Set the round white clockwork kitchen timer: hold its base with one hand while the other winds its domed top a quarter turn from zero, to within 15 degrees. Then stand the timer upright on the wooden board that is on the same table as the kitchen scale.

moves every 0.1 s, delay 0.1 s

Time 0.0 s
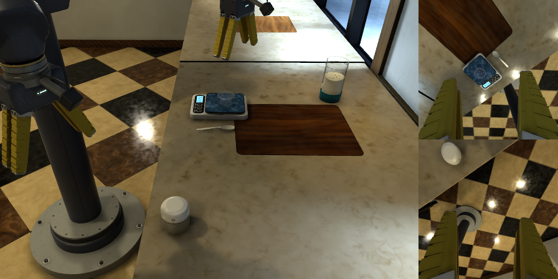C536 R429596376500600500439500421110e343538380 L519593486500600500439500421110e513548571

hold
R501501501500499498500 L498501494500501500500
R502501503499497496500 L495502485499502499500
R502502505498495492500 L490503473498504498500
R504503507497493489500 L486504463498506498500
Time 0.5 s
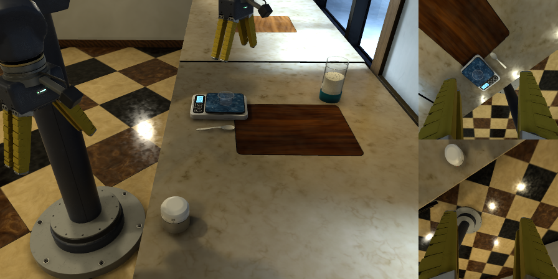C536 R430596376504600499442502419110e342539380 L517593482501600499438500422110e513549568

R505504508497491487500 L484504455497507498500
R506504509497490486500 L483505451497508498500e493514457
R505503510497490485500 L482506450496508497500e490515456
R505503510497491485500 L482506450496508497500e488514457
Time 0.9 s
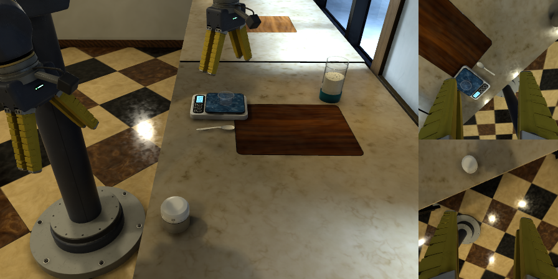C536 R432598380524597496454508412110e333547380 L510595462503600495429499429110e511553552

R506504510497490485500 L482505451496508497500e487512457
R506504510497490485500 L482505450497508497500e484511457
R505503509497491485500 L482506450496507497500e482511457
R505503510497490485500 L482506450496507497500e480511459
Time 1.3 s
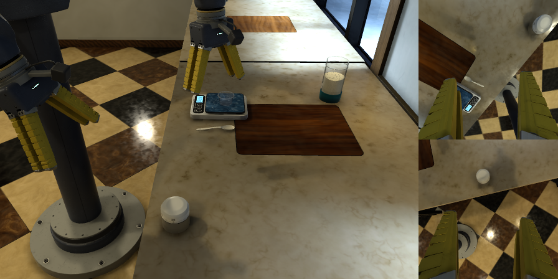C536 R434599384545589497469512406110e324557381 L502598440506599490421499438110e505558533

R505503510497490485500 L482506451496508497500e478510459
R505504510497490485500 L482506450496508497500
R505503510497490485500 L483508451496508497500
R506503510497491485500 L483510451496508497500
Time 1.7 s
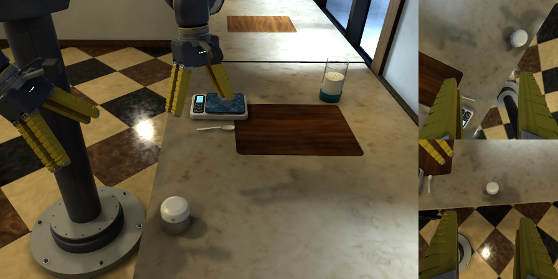C536 R437601389563578501487512402110e315566384 L494601419508598484415499448110e496561514

R505503510497491485500 L483513452496508497500
R505503511497490485500 L483516453496508497500
R505503510497490485500 L485521455496506497500
R505503510497490485500 L485526457497505498500
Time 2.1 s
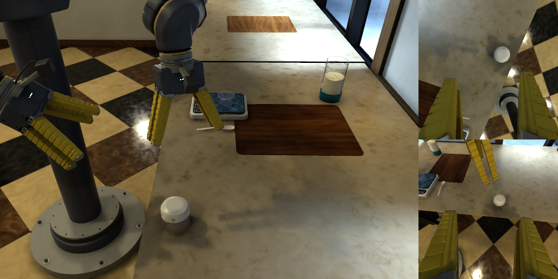C536 R439602393578562508504508400110e308575388 L487607398509597479409499458110e483563498

R504503509497492486500 L487530464498503498500
R504503508498493488500 L491534471
R503502507498494490500 L495535481498500499500
R502501505498495493500 L497532490
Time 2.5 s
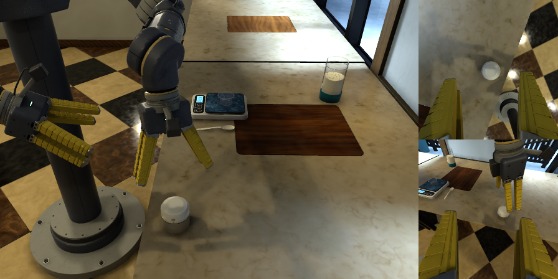C536 R441603397587547516517502401110e304582393 L482620384510597477408500462110e468564484

R501500503499497496500 L500526496
R501501501500499498500 L501520498
L501512500
hold
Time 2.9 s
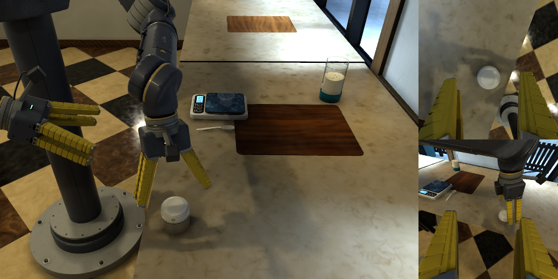C536 R441603398589542518520500402110e303584394 L481631382510597476408500462110e462567481

hold
L500502500
L501509500
L500516500
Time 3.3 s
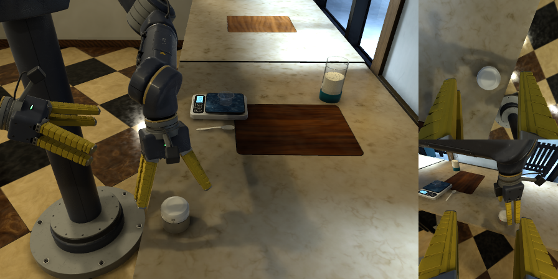C536 R441603398589542518520500402110e303584394 L481632382510597476408500462110e462567481

L500520500
L500520500
L501517500
L500512500
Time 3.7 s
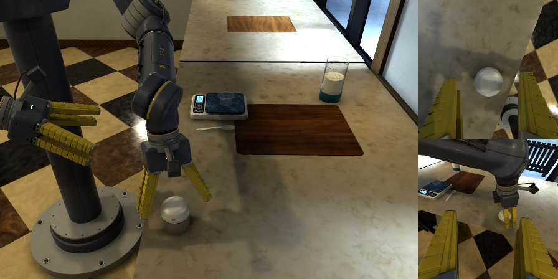C536 R441603398589542518520500402110e303584394 L481640382510597476408500462110e459569480

L500506500
hold
hold
hold
L500500500500500500460
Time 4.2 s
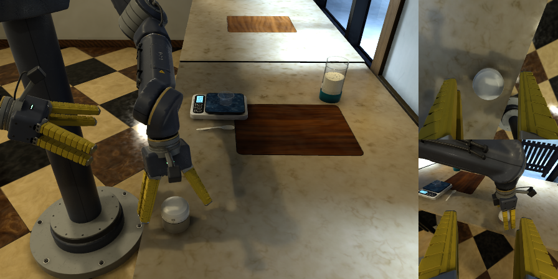C536 R441603398589542518520500402110e303584394 L481643382510597476408500462110e457570479

L500500500500500500460
L500500500500500500460
hold
L500500500500500500460
L500500500500500500460
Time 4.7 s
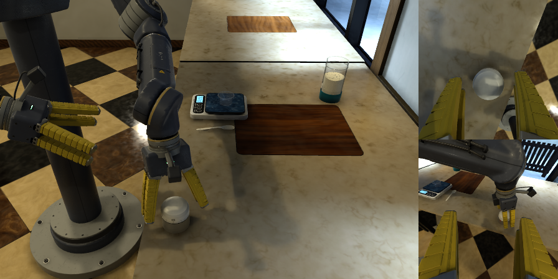C536 R441603398589542518520500402110e303584394 L481643382510597476408500462090e457570479

L500500500500500500460
L500500500500500500460
L500500500500500500464
hold
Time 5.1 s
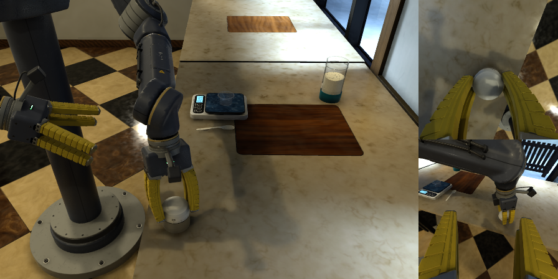C536 R441603398589542518520500402110e303584394 L481643382510597476408500462055e457570479

hold
hold
L500497500
L500490500
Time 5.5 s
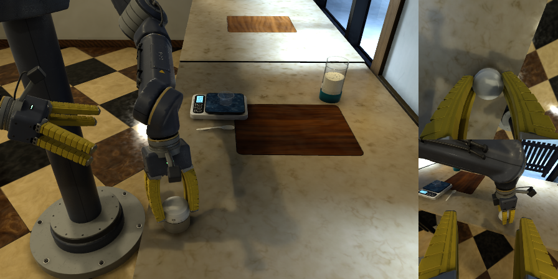C536 R441603398589542518520500402110e303584394 L481642382510597476408500462054e457570479

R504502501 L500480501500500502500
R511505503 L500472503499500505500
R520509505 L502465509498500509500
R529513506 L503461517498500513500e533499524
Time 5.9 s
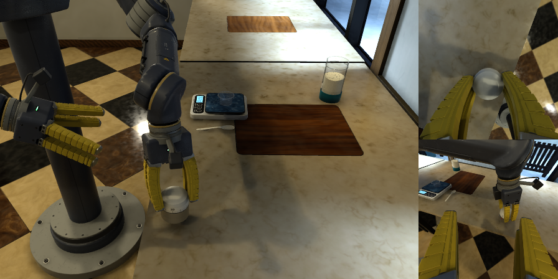C536 R445605399589542518520500402110e305585394 L481633383506597475408496462054e461569482

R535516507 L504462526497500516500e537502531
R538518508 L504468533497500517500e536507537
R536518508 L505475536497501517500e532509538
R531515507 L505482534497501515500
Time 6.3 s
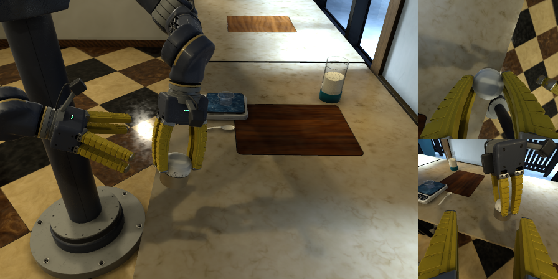C536 R460612402589542519521500402110e319590397 L483618395485594470411474462054e476571495

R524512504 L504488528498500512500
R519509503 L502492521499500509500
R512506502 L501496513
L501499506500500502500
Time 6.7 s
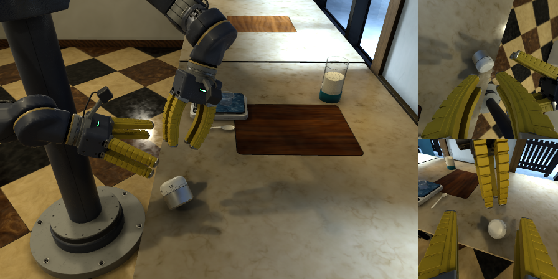C536 R470617404589542519520500402110e330593401 L484613406471590468416460463032e485574508

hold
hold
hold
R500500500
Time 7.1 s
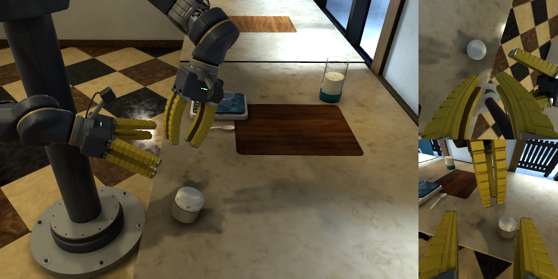C536 R470617404589542518520500402110e332594401 L485613407470590468417459463032e486575509

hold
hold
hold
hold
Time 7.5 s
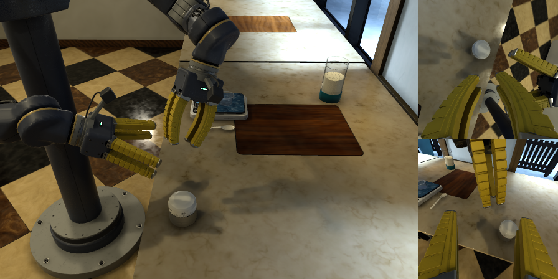C536 R470617404589542518520500402110e332594401 L484613407470590468417459463032e486574509

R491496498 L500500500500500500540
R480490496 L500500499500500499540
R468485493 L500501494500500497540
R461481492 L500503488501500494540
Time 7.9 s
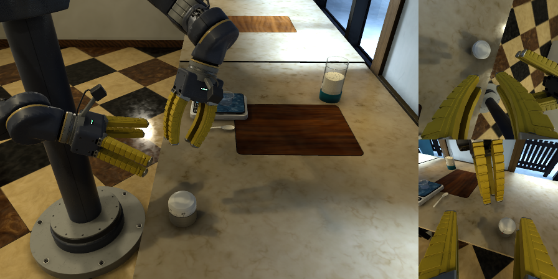C536 R464614403589542518520500402110e328593400 L485614406471590468416460463032e486574509

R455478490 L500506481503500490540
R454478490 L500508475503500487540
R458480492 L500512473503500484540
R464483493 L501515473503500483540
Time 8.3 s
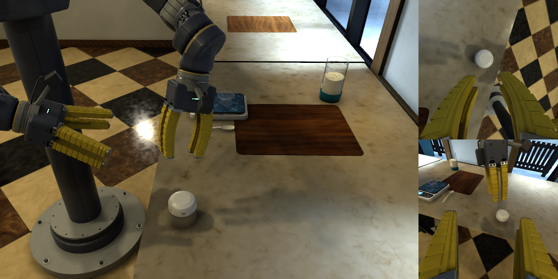C536 R445605399589542517519500402110e309587395 L485617397485595471411474462053e481571501

R473487495 L501517476503500484540
R481491496 L501519481503499486537
R491495499 L501520486502499489500
L501520491501500493500
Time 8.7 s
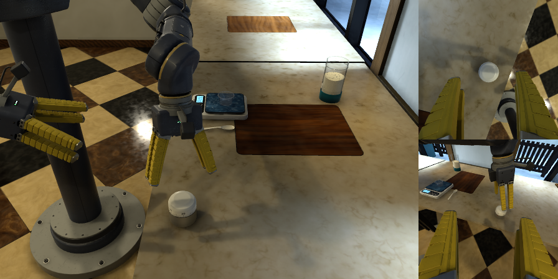C536 R435600397589542518520500402110e297581393 L485624388506597476408496461106e471568489

L500518495
L500514498
L500508499
R500500499 L500503500
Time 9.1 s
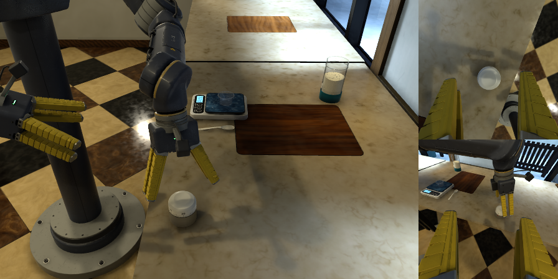C536 R435600397589542518520500402110e296581393 L485631386509597476408500461110e466569485

hold
hold
L500508500
L500516500
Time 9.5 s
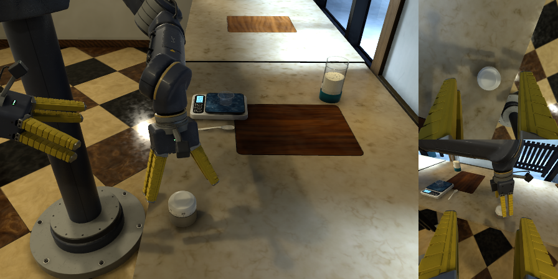C536 R435600397589542518520500402110e296581393 L485632386510597476408500461110e466569485

L500521500
L500521501
L500517501
L500512500
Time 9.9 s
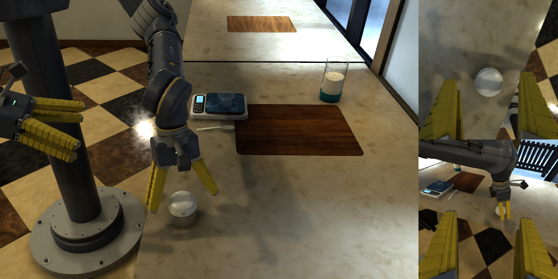C536 R435600397589542518520500402110e296581393 L485640386509597476408500461110e463571484

L500506499
L500502500
hold
hold
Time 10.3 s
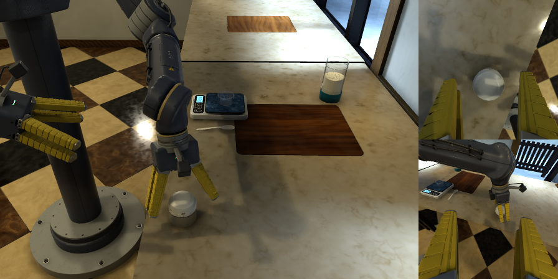C536 R435600397589542518520500402110e296581393 L485643386510597476408500461110e462572484

L500500500500500499460
L500500500500500499460
L500500500500500500460
hold
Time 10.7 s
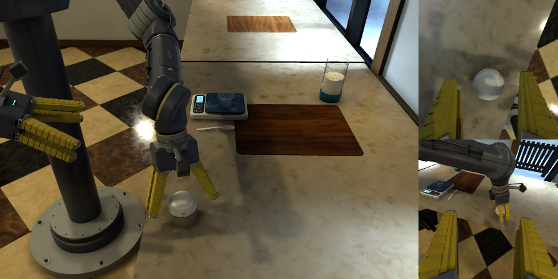C536 R435600397589542518520500402110e296581393 L485643386510597476408500462110e462572484

hold
L500500500500500500460
L500500500500500500460
L500500500500500500460
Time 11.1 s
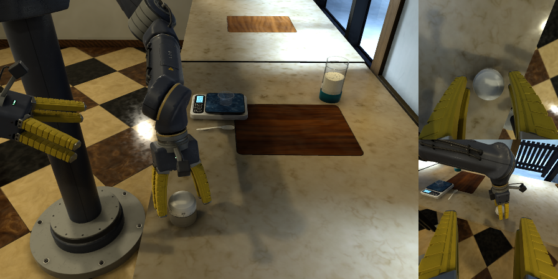C536 R435600397589542518520500402110e296581393 L485643386510597476408500461073e462572484

L500500500500500500461
hold
L500499500
L500494500
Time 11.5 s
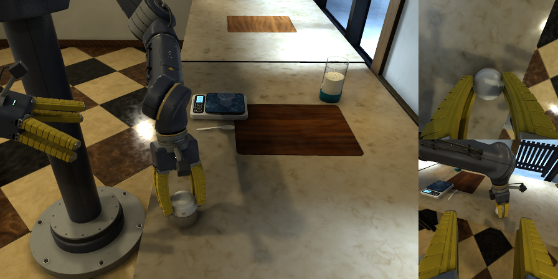C536 R435600397589542518520500402110e296581393 L485642386510597476408500461054e462572484

R501501501 L500486501
R509504502 L500477502499500503500
R519509504 L499470504499500507500
R531515507 L500466510498500512500
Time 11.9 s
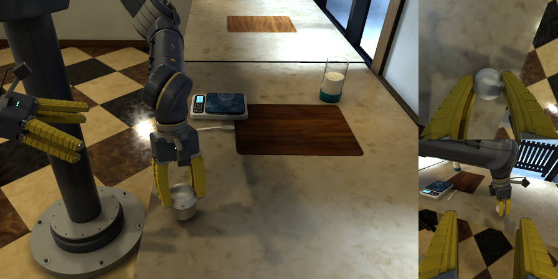C536 R436601397589542518520500402110e298581393 L485637387509597476408499461054e465572486

R539519509 L499463516497500515500e528497523
R545521510 L501466524497500517500
R546522509 L500469529497500517500
R542520509 L499476530497501515500
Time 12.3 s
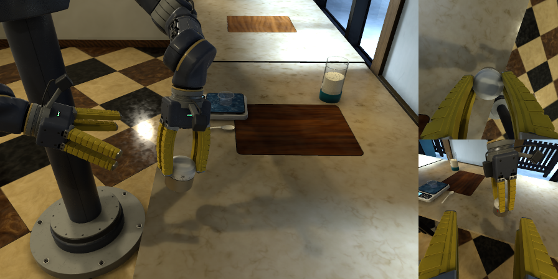C536 R455610401589542519521500402110e313588396 L485621395487595471411476462054e476571495

R536516507 L500483527498501513500
R527513505 L499489521498500510500
R519510504 L500493515499500507500
R509505502 L500496508500500504500
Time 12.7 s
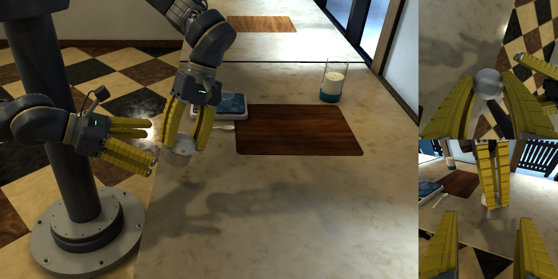C536 R469616404589542519520500402110e329593400 L485614405472590468416461463054e484574507

L499499502500500502500
hold
hold
R507503501500500500480
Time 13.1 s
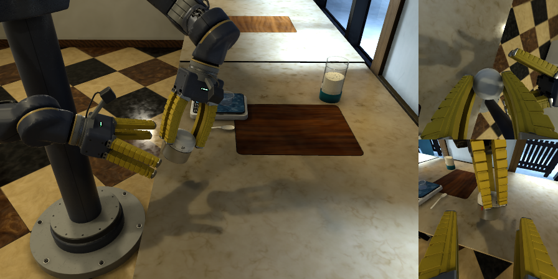C536 R470617404589542518520500402110e332593401 L485613407470590468417459463054e485575509

R515507503
R520509505
R520510504
R519509504 L500499500
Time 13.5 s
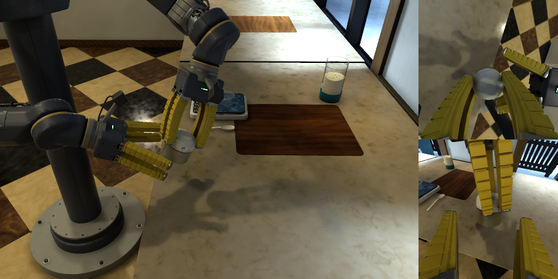C536 R477620405589542519520500402108e337594403 L485614407470590468417459463054e485575509

R516507503500500500460
R512505502500500500460
R508503501500501500460
R504502501499501500463
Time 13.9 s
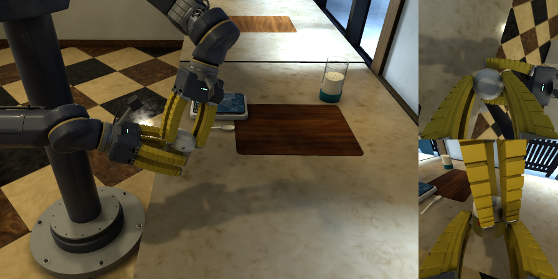C536 R483623407589542519520500402061e344595406 L485613407470590468417459463054e485575509

hold
R500501501500500500500
hold
hold
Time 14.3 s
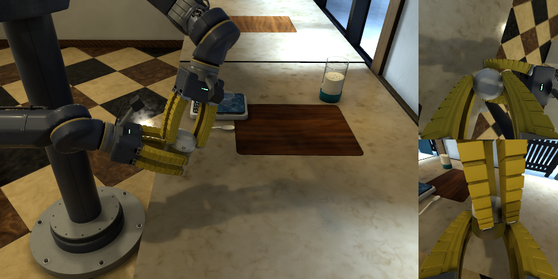C536 R483623407589542518520500402058e345595406 L485614407470590468417459463054e486575509

L499499500498504500500
L499499500496509500500
L499499499494513499500
L500499499492516499500
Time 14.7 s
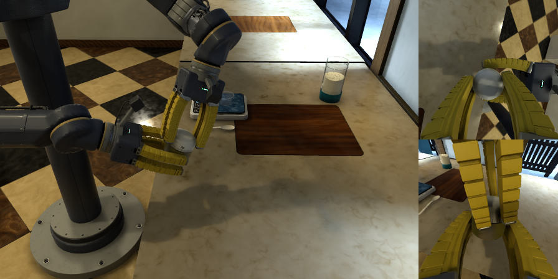C536 R483623407589542518520500402058e345595406 L485614407468589467414458472054e485575509

R501500501 L500499499492517499500
L499498500492517499500
L499498499492518498500
L499499499491518498500
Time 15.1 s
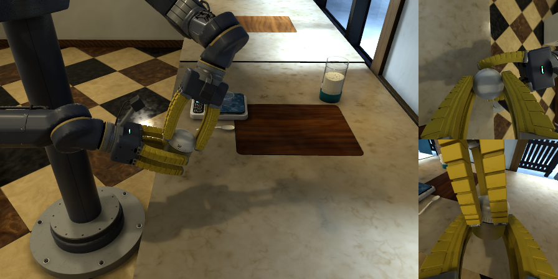C536 R483623407589542518520500402058e345595406 L485614407461586466409459499054e485576509

L499499499491518499500
L499499500492518499500
L499498500492518499500
L499498500492517499500
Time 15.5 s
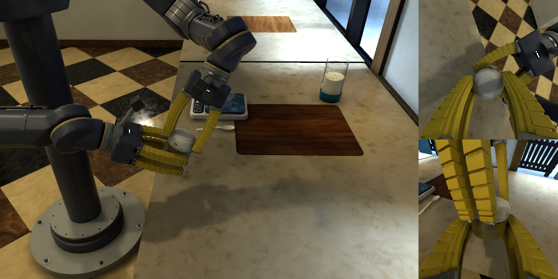C536 R483623407589542518519500402058e345595406 L485614407454583467412463528054e483576507

L499499499492517499500
L498499499492518498500
L498499499492518498500
L499499500492518499500
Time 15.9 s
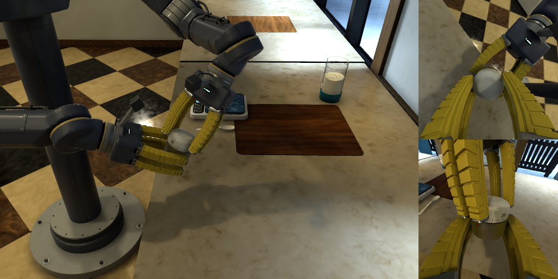C536 R483623407589542518519500402058e345595406 L485614407449581470420468551054e482574504

L499499500492518499500
L499498500492518499500
L499498500492518499500
L499499499492518498500
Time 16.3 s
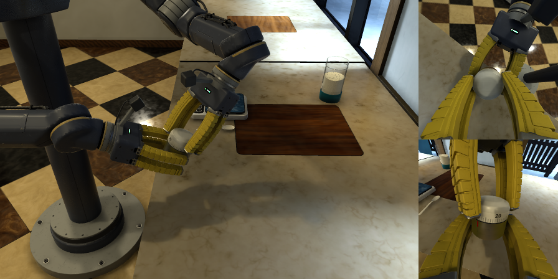C536 R483623407589542518519500402058e345595406 L485613407443578474436478573054e480571499

L499499499492518498500
L498499500492517499500
L499499500493515499500
L499498500495511499500
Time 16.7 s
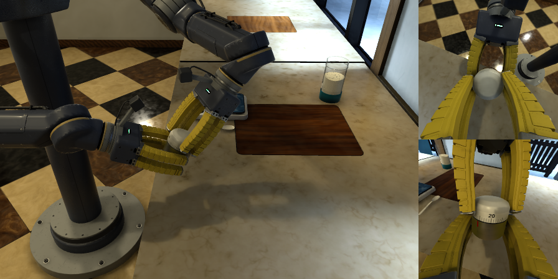C536 R483623407589542518520500402058e345595406 L484614407439577481459490591054e477566493

L499499500498506500500
L499499500
hold
hold
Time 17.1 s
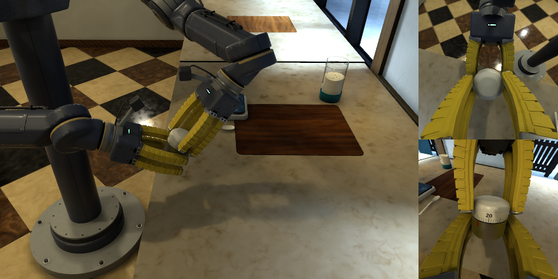C536 R483623407589542518520500402058e345595406 L484613407438577483466493594054e476563490

R500500500500500500500
hold
hold
hold
R500500500
hold
hold
hold
R500500500500500500516
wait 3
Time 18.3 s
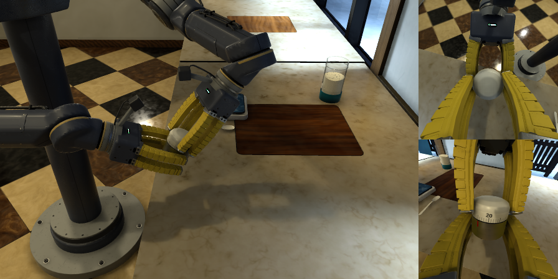C536 R483623407589542518519500402058e344595406 L484613407438577483466493594054e476563490

hold
hold
R499499500500500500534 L502500501
R493496499500499500500 L507500506
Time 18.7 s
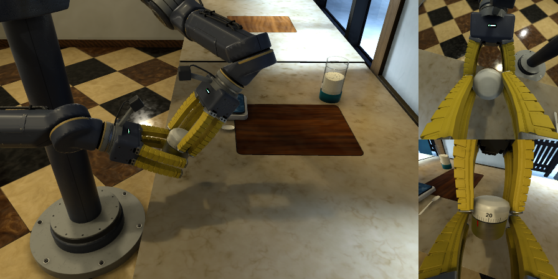C536 R483623407589542518519500402077e345595406 L484613407438577483466493594054e476563490

R484493496 L513501512500500499500
R475489494 L522502519500500497500
R470486494 L529502525501500495500
R470485494 L535503532501500493500
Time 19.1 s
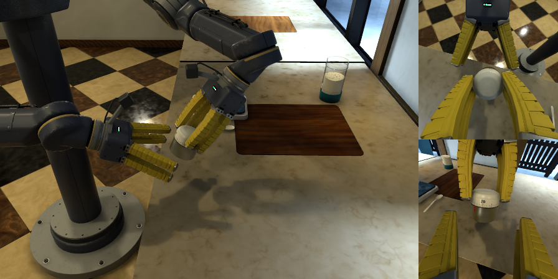C536 R478621406589542518520500402110e338594404 L488614410439577483466493594054e479564494

R473487495 L539505536502500492500
R480490497 L542505538502500491500
R486494497 L542504537502500491500
R493497499 L542504537502500491500
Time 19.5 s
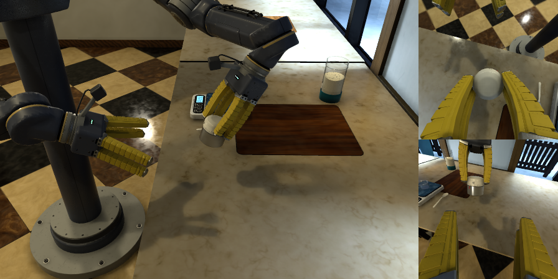C536 R465615403589542518520500402110e327592399 L506616426450585485465496594054e488568506

L542504537502500491500
L543504537502500490500
L543504537502500490500
L542505537502500490500
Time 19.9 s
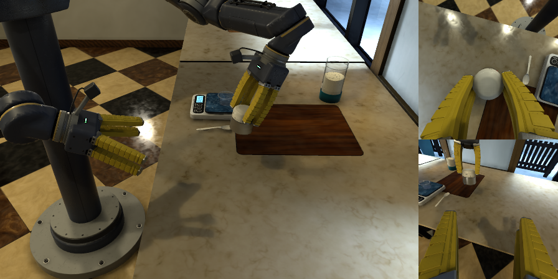C536 R463614403589542518520500402110e325592399 L525618442462592488465498594054e495568518

L540507536502500491500
L537513533502500493500
L532519528501500496500
L524525522501500497500
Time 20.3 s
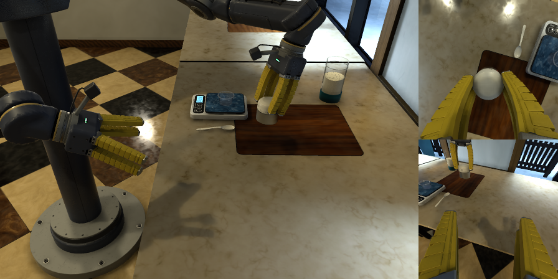C536 R464614403589542518520500402110e325592399 L542621458474596490465500594054e499567527

L518528517
L511529510
L507527505
L503523501
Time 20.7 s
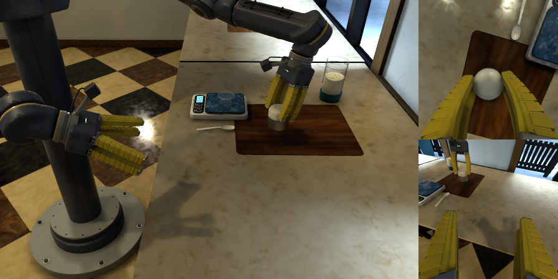C536 R464614403589542518520500402110e325592399 L551633466475597491465500594054e499567526

L501519500
L501514500
L500509500
L500504499500500500500
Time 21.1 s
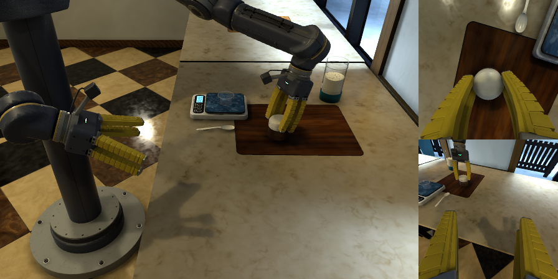C536 R464614403589542518520500402110e325592399 L551642466476597491465500594054e497566520

L500502500
hold
hold
L500500500
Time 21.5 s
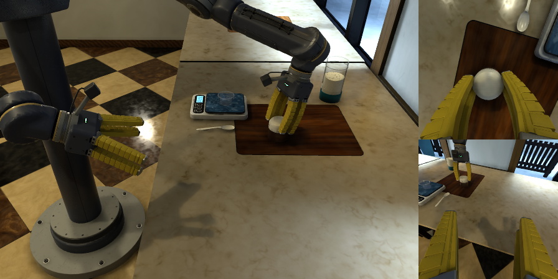C536 R463614403589542518520500402110e325592399 L552642466476597491465500594054e497565519

hold
hold
hold
L500500500
hold
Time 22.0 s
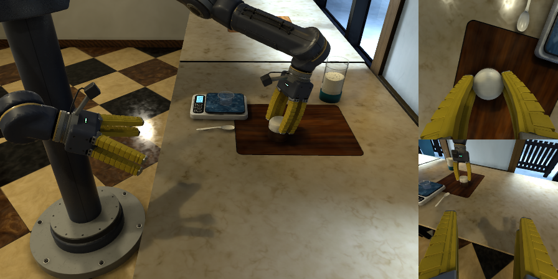C536 R463614403589542518520500402110e325592399 L552642466476597491465500594054e497564518

hold
hold
L500500500500500500519
hold
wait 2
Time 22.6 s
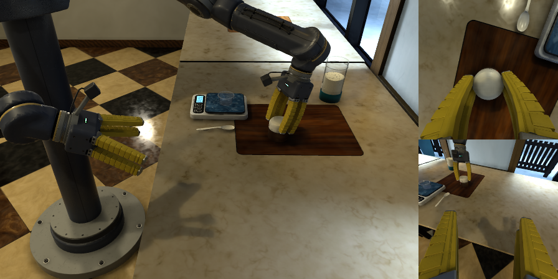C536 R463614403589542518520500402110e325592399 L552642466476597491465500594054e497564518

hold
hold
L500500500500500500538
L499494500
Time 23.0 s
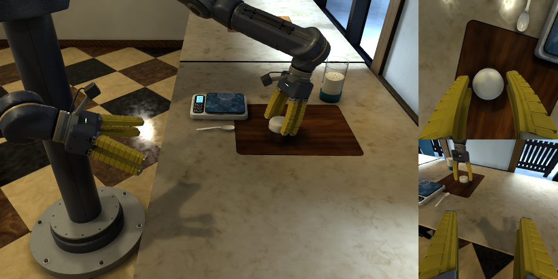C536 R464614403589542518520500402110e325592399 L552642466476597491465500594076e497564518

L499485500
L500472501
L499460500
L500456501
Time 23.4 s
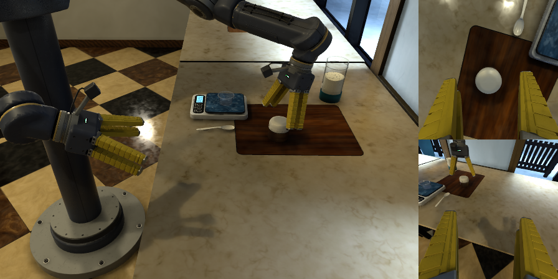C536 R464614403589542518520500402110e325592399 L551633466476597491465500593110e498567524

L500460501
L500469500
L499477499
L500486500
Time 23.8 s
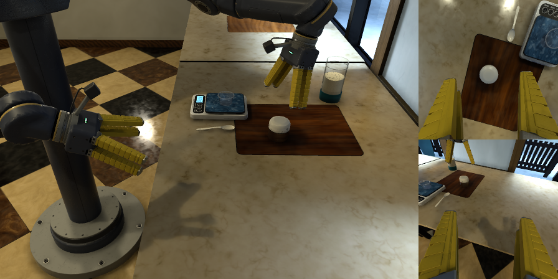C536 R463614403589542518520500402110e325592399 L551618466476597491465500593110e501565529

hold
hold
hold
hold
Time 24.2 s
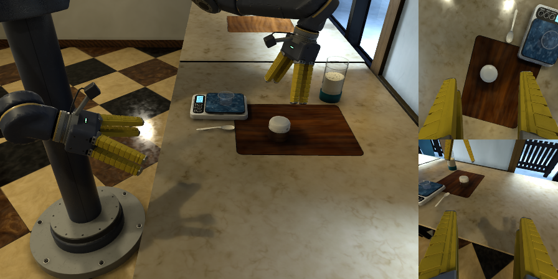C536 R464614403589542518520500402110e325592399 L551615466476597491465500594110e502563529

L500500500
hold
hold
hold
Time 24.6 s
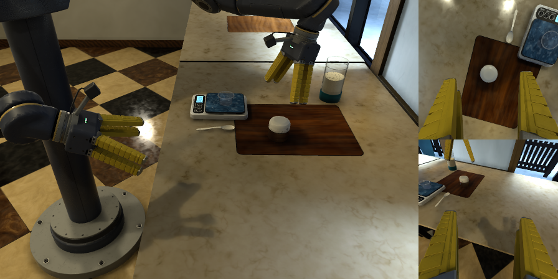C536 R464614403589542518520500402110e325592399 L551615466476597491465500594110e502563529

hold
hold
hold
hold
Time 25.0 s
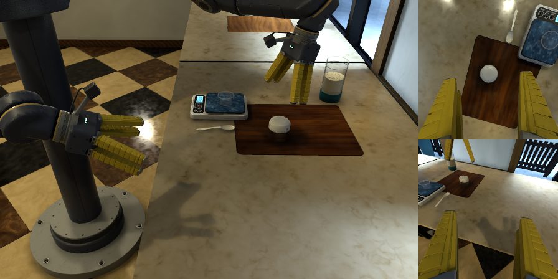C536 R464614403589542518520500402110e325592399 L551615466476597491465500594110e502563529

done
